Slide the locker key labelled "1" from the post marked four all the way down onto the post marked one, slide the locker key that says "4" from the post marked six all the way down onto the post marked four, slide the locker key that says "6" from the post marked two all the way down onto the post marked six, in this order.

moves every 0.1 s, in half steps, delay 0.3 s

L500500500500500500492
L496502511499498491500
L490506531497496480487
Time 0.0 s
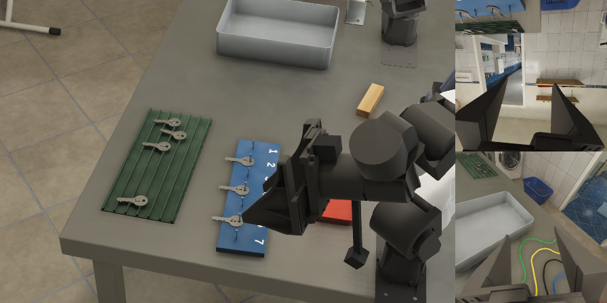C542 R534676599420542457440451563075 L514675426412530536460493409075

L484512547495492468500
L479518560494486459489
L477520564491484456500
L480520563491484458491
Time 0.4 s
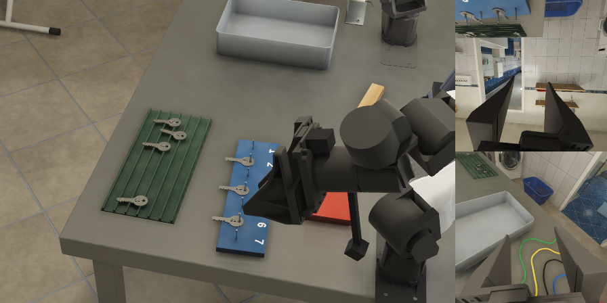C542 R534676599420542456440451563075 L513677432416541535460496409054

L479520560491484462500
L481522559492484465492
L485524556492484467500
L486526553491484469500
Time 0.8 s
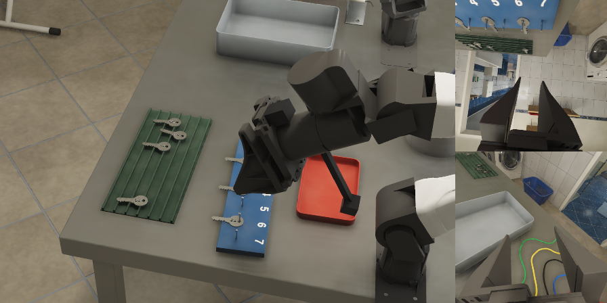C542 R534676599420542457440451563075 L510681443429565526467501406034

L486528546492486471500
L487530540491488473500
L490530532492488476500
L493528529493490478500
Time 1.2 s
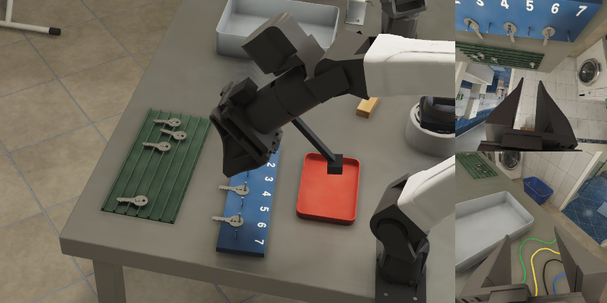C542 R534676599420542457440451563075 L507686453443580517476502403026

L495526524495492481500
L497524518496494483500
L499522513497494486500
L500518511496494488500
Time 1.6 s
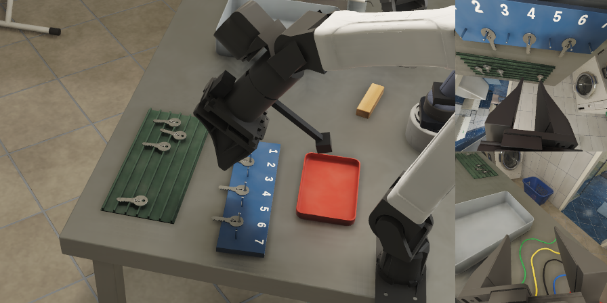C542 R534676599420542457440451563075 L506691459454588509482501402026

L501512509497496490500
L500508506
L500506504500498496500
hold
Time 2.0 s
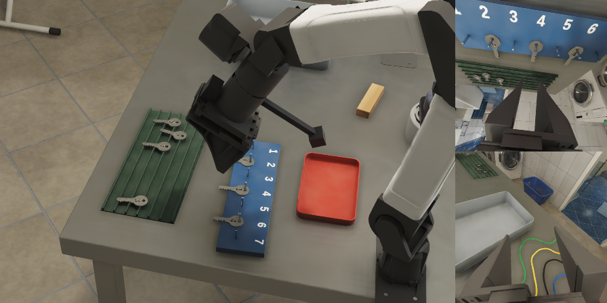C542 R534676599420542456440451563075 L506695461461592506485500401026

hold
hold
L498512499504496495500
L497524497506492490500
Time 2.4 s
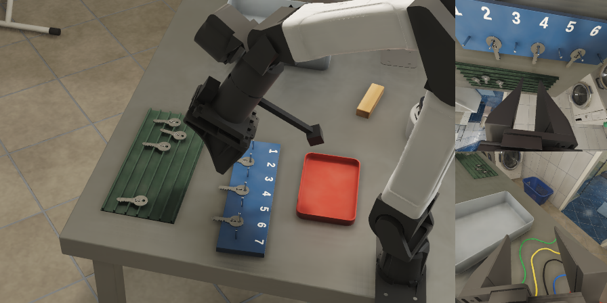C542 R534676599420542457440451563075 L506695461462592505486500401026

L498536495508490486500
L500542494507492488500
L500542496505494491500
L498538499504496495500
L497528501
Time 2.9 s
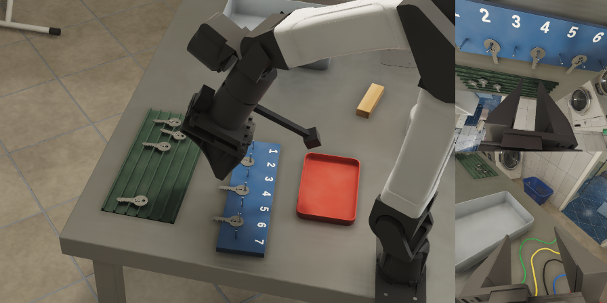C542 R534676599420542457440451563075 L505700460468595506490503401026

L500518500
hold
L499504502
hold
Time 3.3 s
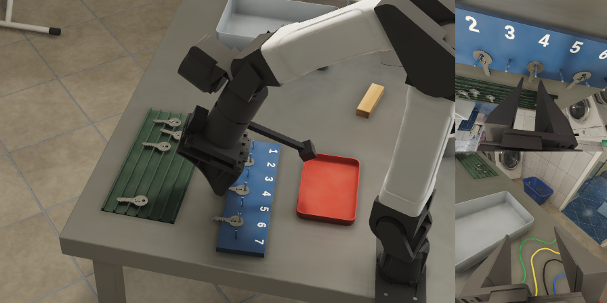C542 R534676599420542457440451563075 L505706459471595507492505400026

L499502502500500500474
hold
hold
hold
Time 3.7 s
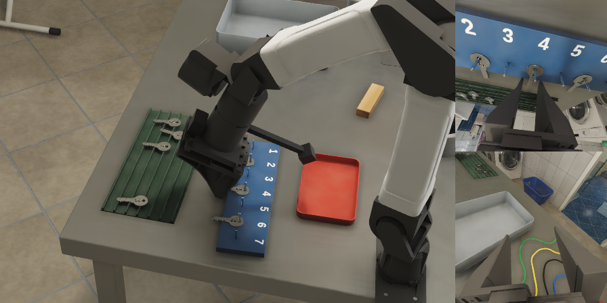C542 R534676599420542457440451563075 L505707459471595507492505400026

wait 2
L499492502
L501482503
L501472503
L499466502
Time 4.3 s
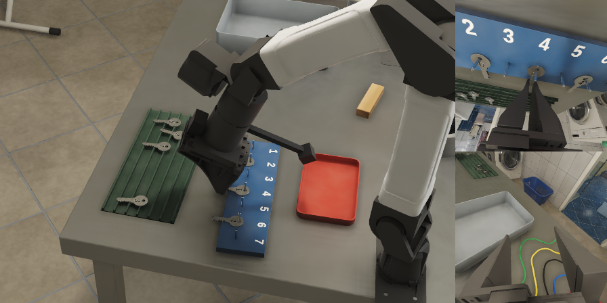C542 R534676599420542457440451563075 L505707460471595507492505400007

L499466504
L501470509
L505478526
L508486546498500499500
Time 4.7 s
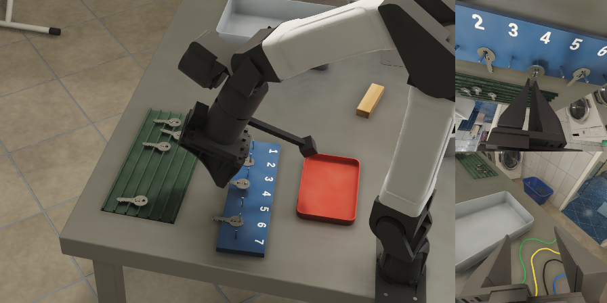C542 R534676599420542457440451563075 L505702460471595508492505400007

L510494564
L510500573496498499500
L511504575
L511508577
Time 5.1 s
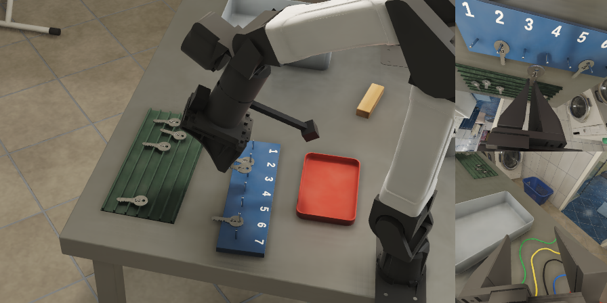C542 R534676599420542456440451563075 L506698466471595508491505401007

L506510562
L501510548499500502500
L499508525
hold
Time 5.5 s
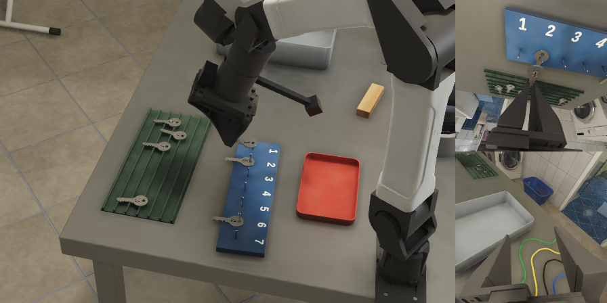C542 R534676599420542456440451563075 L508699480471596506492504400007

hold
hold
L497500497499498504500
L497502492
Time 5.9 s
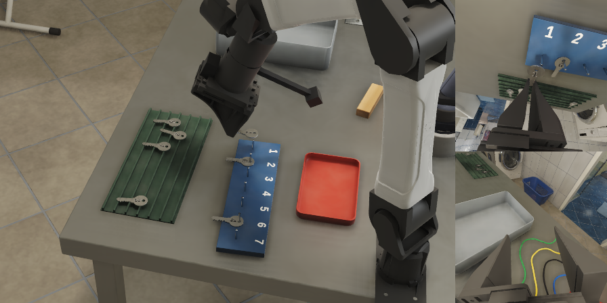C542 R534676599420542457440451563075 L508700485471596506491504400007

L497504492499498504500
L500504496499500504500
hold
hold
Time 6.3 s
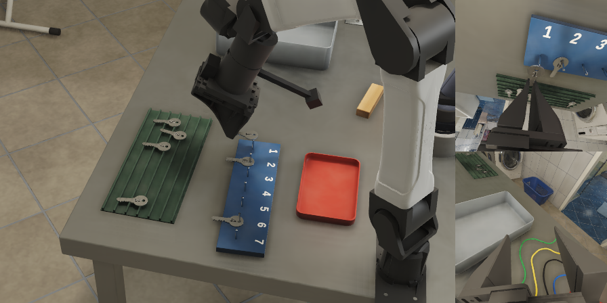C542 R534676599420542457440451563075 L508701484470595505492503400007

hold
L498502499
L500506500500502500500
L500510500
L500512500
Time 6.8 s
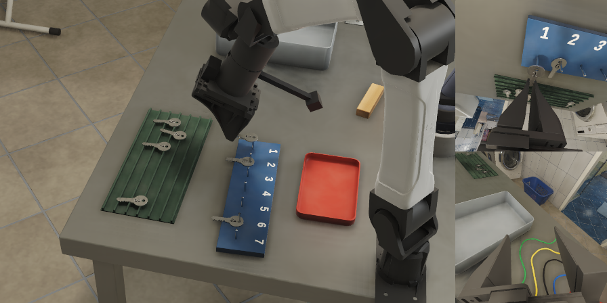C542 R534676599420542457440451563075 L508701483469595505492502400007

hold
hold
hold
L500512500
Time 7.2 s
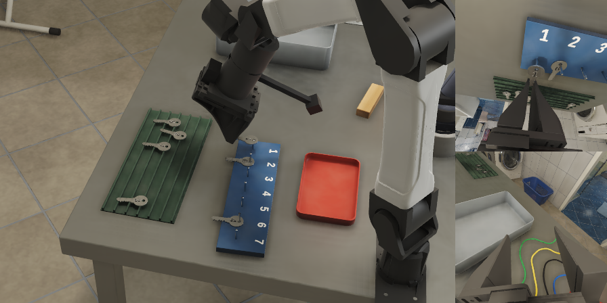C542 R534676599420542457440451563075 L508703483469595505491502400007

L500522500
L499526502
L499522502500500500519
L499514502
hold
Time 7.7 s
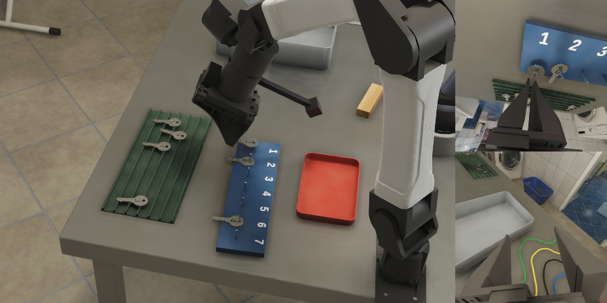C542 R534676599420542457440451563075 L508705483469595505491502400007

hold
hold
hold
L500488500
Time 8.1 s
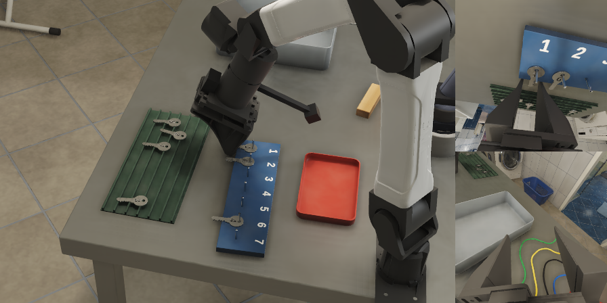C542 R534676599420542457440451563075 L508707483469595505491502400026

L501474496
L499466480
L496468455503500499500
L493478431
L491488413503500499500
L489496401503500499500
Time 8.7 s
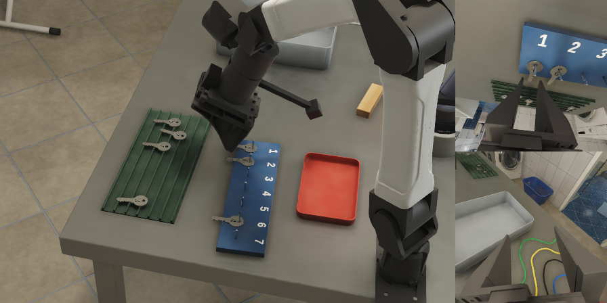C542 R534676599420542456440451563075 L508703481469595505492502400026

L487498396503500499500
L489500397503500497500
L492500405
L493506418
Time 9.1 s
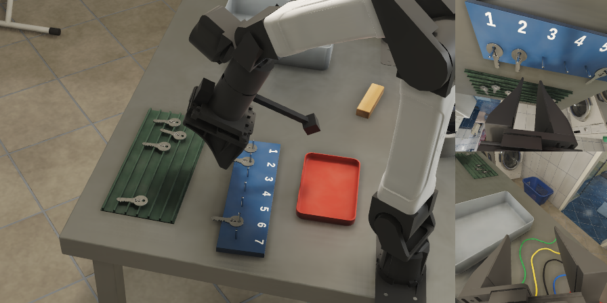C542 R534676599420542457440451563075 L506701465470595506493504400026

L495510436
L496510462502502501500
L498504484
hold
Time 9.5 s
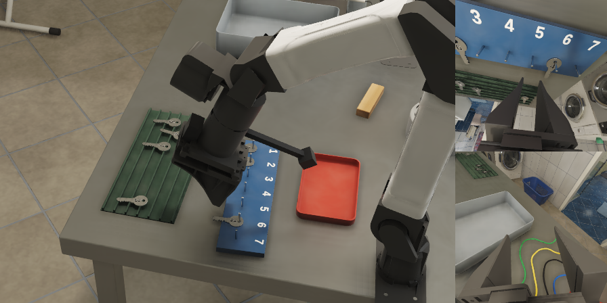C542 R534676599420542457440451563075 L504701448471595507493505400026

hold
L499506504502502501500
L499514504504504501500
L499518504
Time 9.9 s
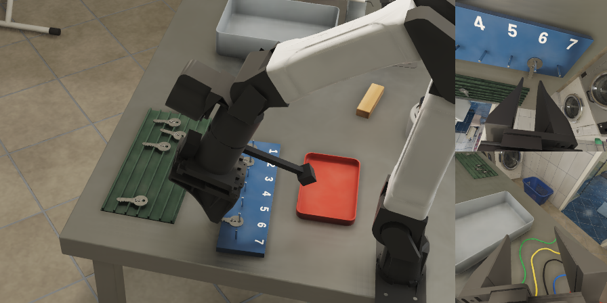C542 R534676599420542456440451563075 L504702444471595507493505400026

L499518504
L497514501
L496510499
L498506499
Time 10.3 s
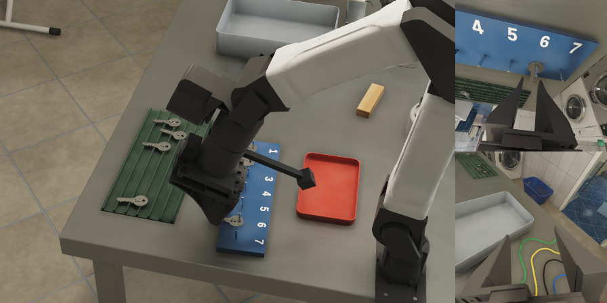C542 R534676599420542457440451563075 L504705445471595509492507401026

hold
hold
L499502502502502501474
hold
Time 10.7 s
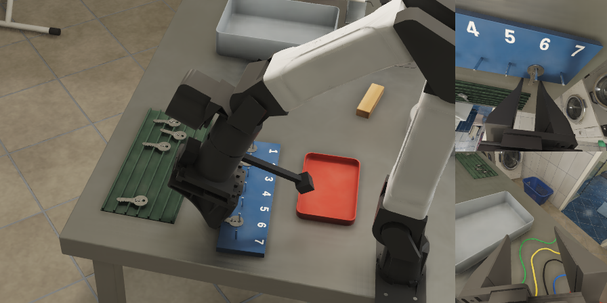C542 R534676599420542457440451563075 L503706444471595509492507401026

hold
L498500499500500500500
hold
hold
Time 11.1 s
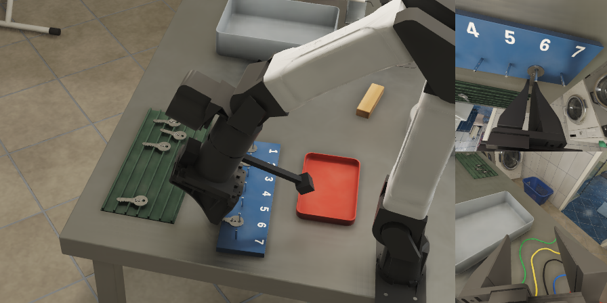C542 R534676599420542457440451563075 L503706444471595509491507401007

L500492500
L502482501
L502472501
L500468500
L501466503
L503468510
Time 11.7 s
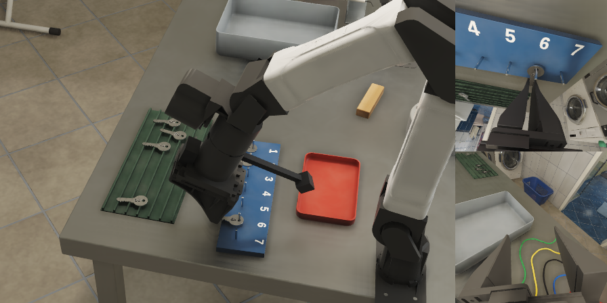C542 R534676599420542457440451563075 L503704444471595509491507401007

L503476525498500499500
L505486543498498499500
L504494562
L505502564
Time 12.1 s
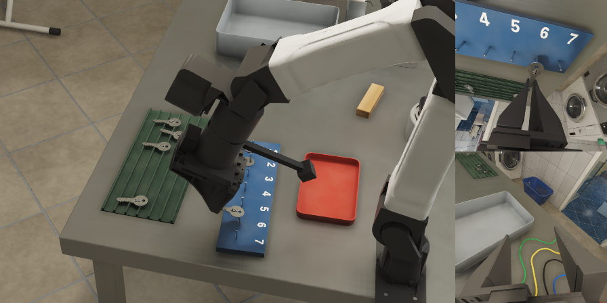C542 R534676599420542457440451563075 L504699445471595509491506401007

L506510556
L505512543
L501508524
hold
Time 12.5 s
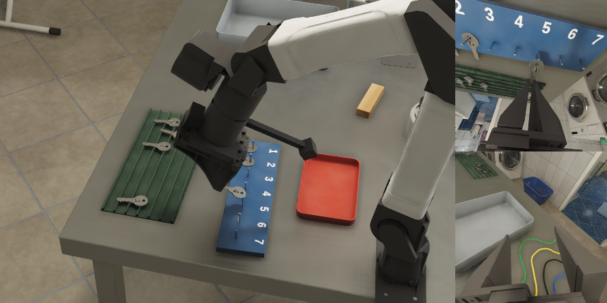C542 R534676599420542456440451563075 L505698456471595509491506401007

L496502509502496501500
hold
L496502509
L497502507
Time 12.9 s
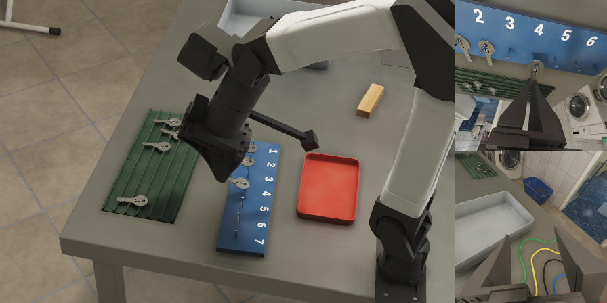C542 R534676599420542457440451563075 L506699459471596507491504401007

L499498502501498496500
L501496498498500489500
L502494501495500479500
L500496504495498474500
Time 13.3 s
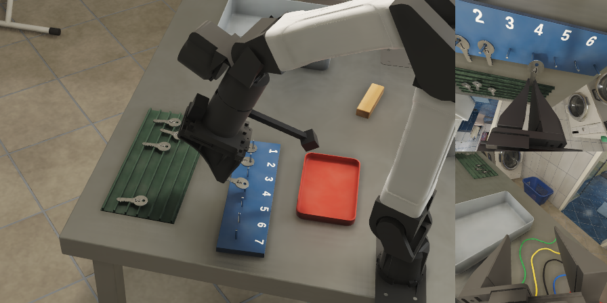C542 R534676599420542457440451563075 L506699459472596506491504400007

L501500509495498474500
L503504510496498477500
L502506507498500484500
L501506503499500491500
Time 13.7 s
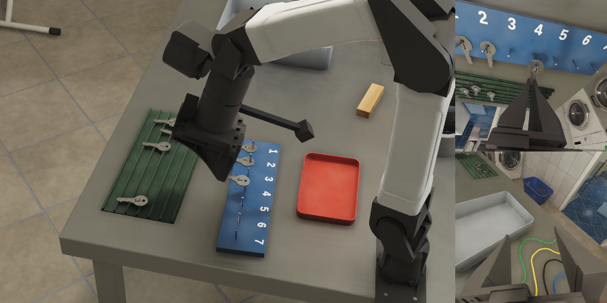C542 R534676599420542456440451563075 L506698459486599502492501400007

L500504500500500496500
L500502500
hold
hold
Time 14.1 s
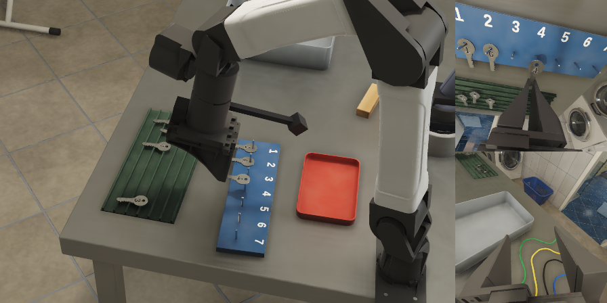C542 R534676599420542457440451563075 L506699460493600501493500400007

L500504500500500500500
L497506501500498500500
L497510501
L500510500
L502508501
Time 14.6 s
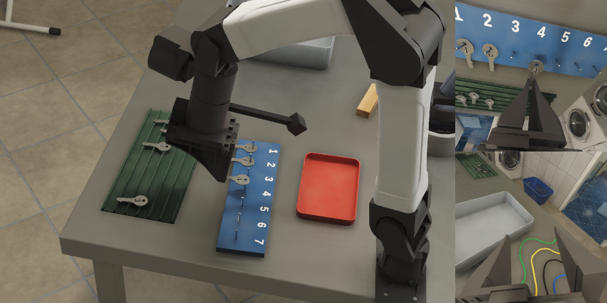C542 R534676599420542457440451563075 L506700460493600500493500400007

hold
hold
hold
L499514502
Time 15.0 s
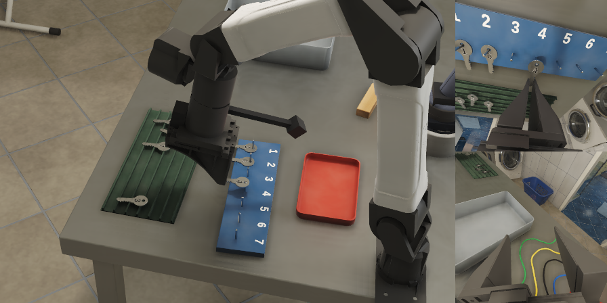C542 R534676599420542457440451563075 L506701460493600500493500400007

L499524504
L497526501
L498522499500498500519
hold
hold
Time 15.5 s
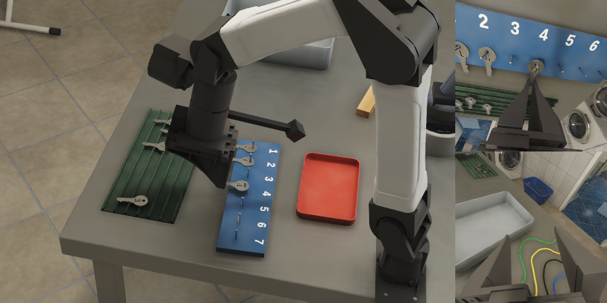C542 R534676599420542456440451563075 L506704460493600500493500400007

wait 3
L500488500500500500500
L501474503501502503500
L504466519503502510500
L503468537504500517500
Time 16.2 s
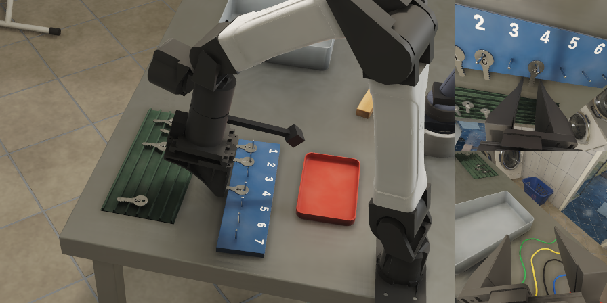C542 R534676599420542457440451563075 L506706460493600500494500400026

L504480555503498525500
L507492565505498530500
L508504561504500527500
L508512550504500523500
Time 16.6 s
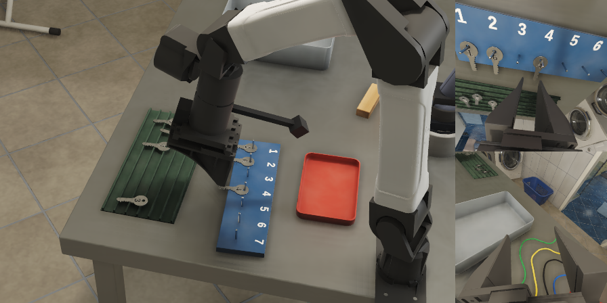C542 R534676599420542456440451563075 L506700464486599502493501400026

L505510530503498514500
L501504513502498507500
hold
hold
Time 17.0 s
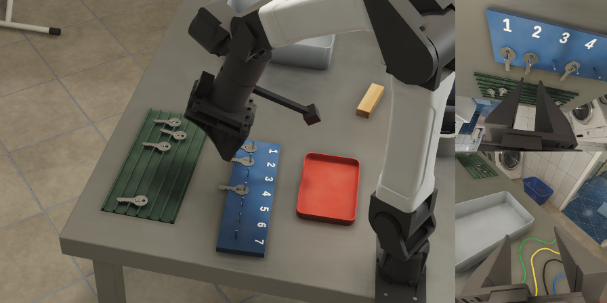C542 R534676599420542457440451563075 L508701475471595505492503400026

L497508497
L494516493
L494522493
L495524496497500501500
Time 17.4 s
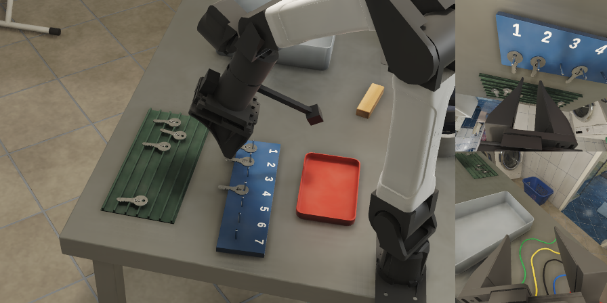C542 R534676599420542457440451563075 L508702476469595506492503400026

L497520497
L496514499
L498508499
hold
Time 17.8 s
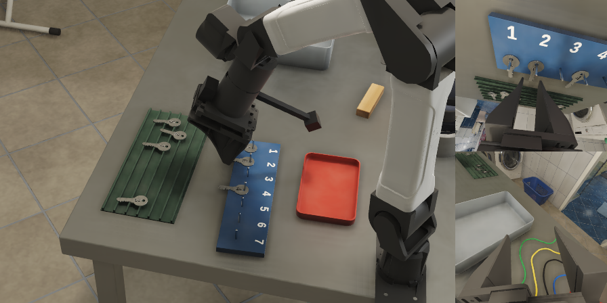C542 R534676599420542456440451563075 L507705475469595505493503400026

hold
L498502499500500500474
hold
hold
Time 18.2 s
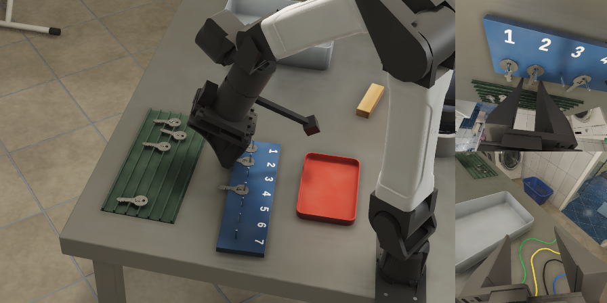C542 R534676599420542457440451563075 L507706475469595505493503400026

hold
hold
hold
L498494499
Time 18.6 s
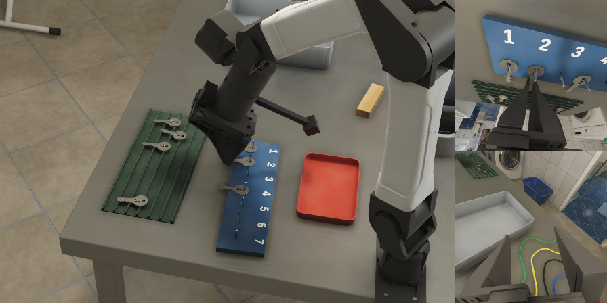C542 R534676599420542456440451563075 L507707475469595505493503400007

L498488499
L498482499
L500478500
L500476500
L500474500
L501472498
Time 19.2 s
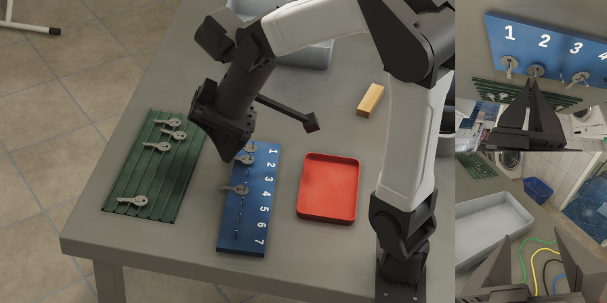C542 R534676599420542456440451563075 L507704475469595505493503400007

L501472492
L496478471502502501500
L494486444502504501500
L491494419502504501500
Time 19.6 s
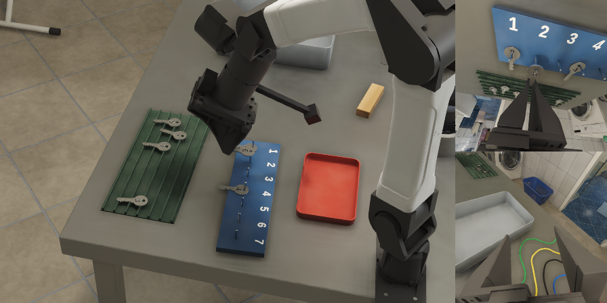C542 R534676599420542456440451563075 L507699474469595505493503400007

L488496405504504501500
L485498402504504501500
L486502404504504501500
L491506424
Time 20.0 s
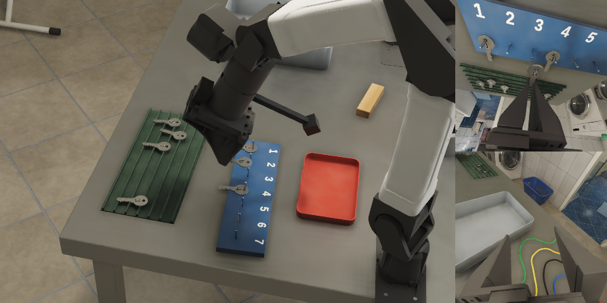C542 R534676599420542457440451563075 L505698461468595506492504400007

L496508443
L497506469
hold
L499500497501502503500
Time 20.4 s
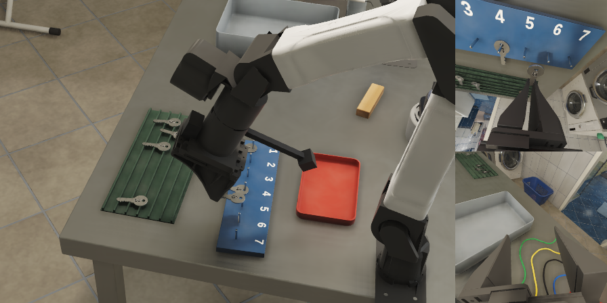C542 R534676599420542457440451563075 L503698446468594508491505401007

L500500500
hold
hold
L499506502
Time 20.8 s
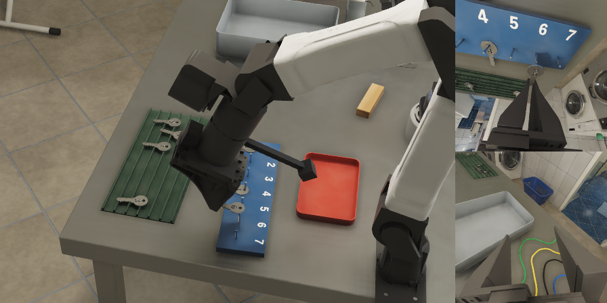C542 R534676599420542456440451563075 L503699444468594508490505401007

L499512504503500499500
L499512504
L499510504
L499508502
hold
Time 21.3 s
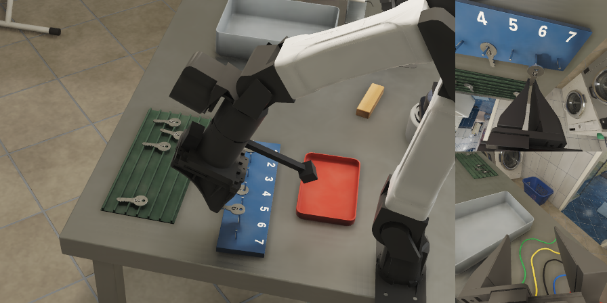C542 R534676599420542456440451563075 L503700444468594509490506401007

hold
hold
hold
L497502501499502502500
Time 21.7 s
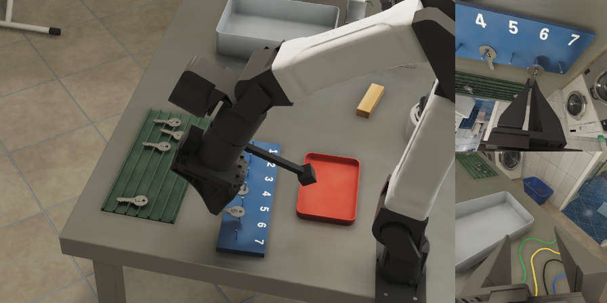C542 R534676599420542457440451563075 L503701444468594509490506401007

L496506500
L496510500
hold
L500506500
L500502500500500500500
hold
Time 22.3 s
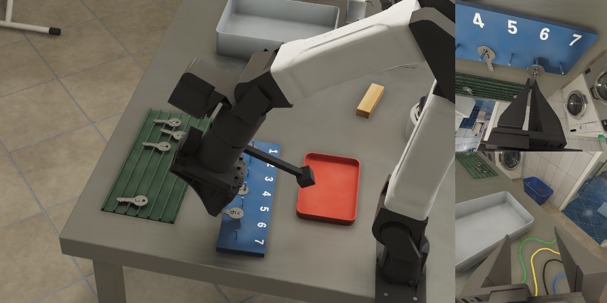C542 R534676599420542456440451563075 L503702445468594509490506401007

L498502499
L498512499
L498522499
L500526500
L500520500500502500519
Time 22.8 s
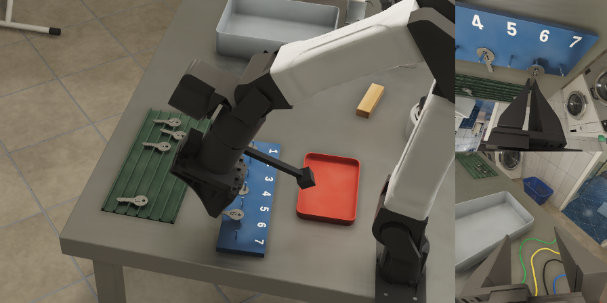C542 R534676599420542456440451563075 L503703445468594509490506401007

L500512500
hold
hold
hold
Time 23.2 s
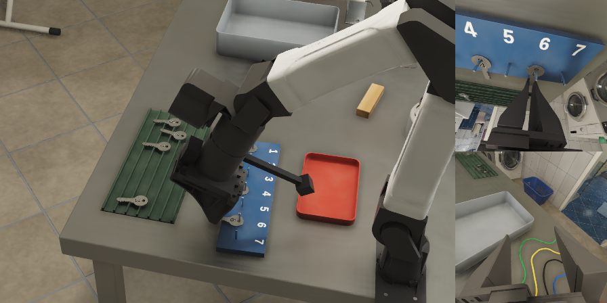C542 R534676599420542456440451563075 L503707444468594509490506401025

hold
L499488502
L499472502500500500512
L502450501
L507438498500500500516
L519432495
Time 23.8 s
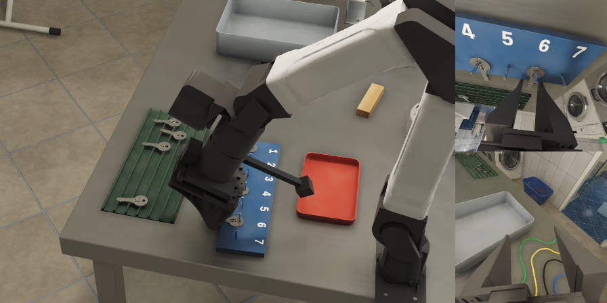C542 R534676599420542456440451563075 L503706445468594509489506401027

L531432493500500500508
L537444493
L534458496
L524476499
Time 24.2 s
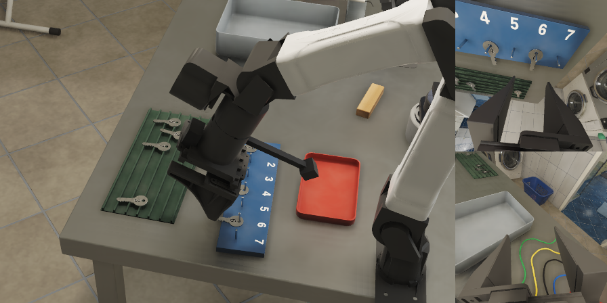C542 R534676599420542456440451563075 L505695444468594509489506401060

hold
hold
hold
hold
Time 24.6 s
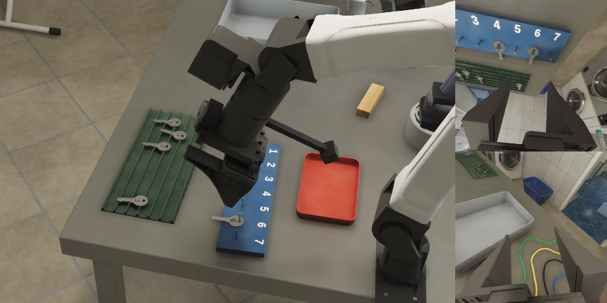C542 R534676599420542456440451563075 L510688444468594509489506401060

hold
hold
hold
hold
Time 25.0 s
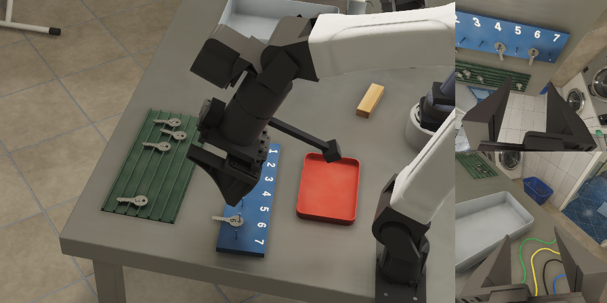C542 R534676599420542456440451563075 L510688444468594509489506401060

hold
hold
hold
hold
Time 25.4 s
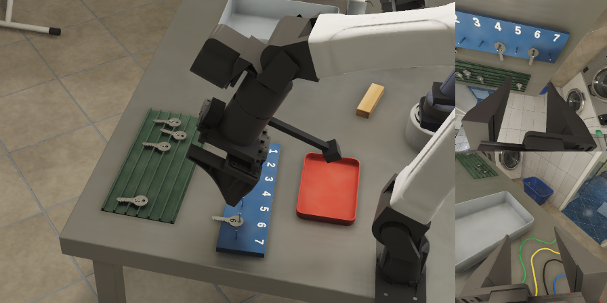C542 R534676599420542456440451563075 L510688444468594509489506401060

done
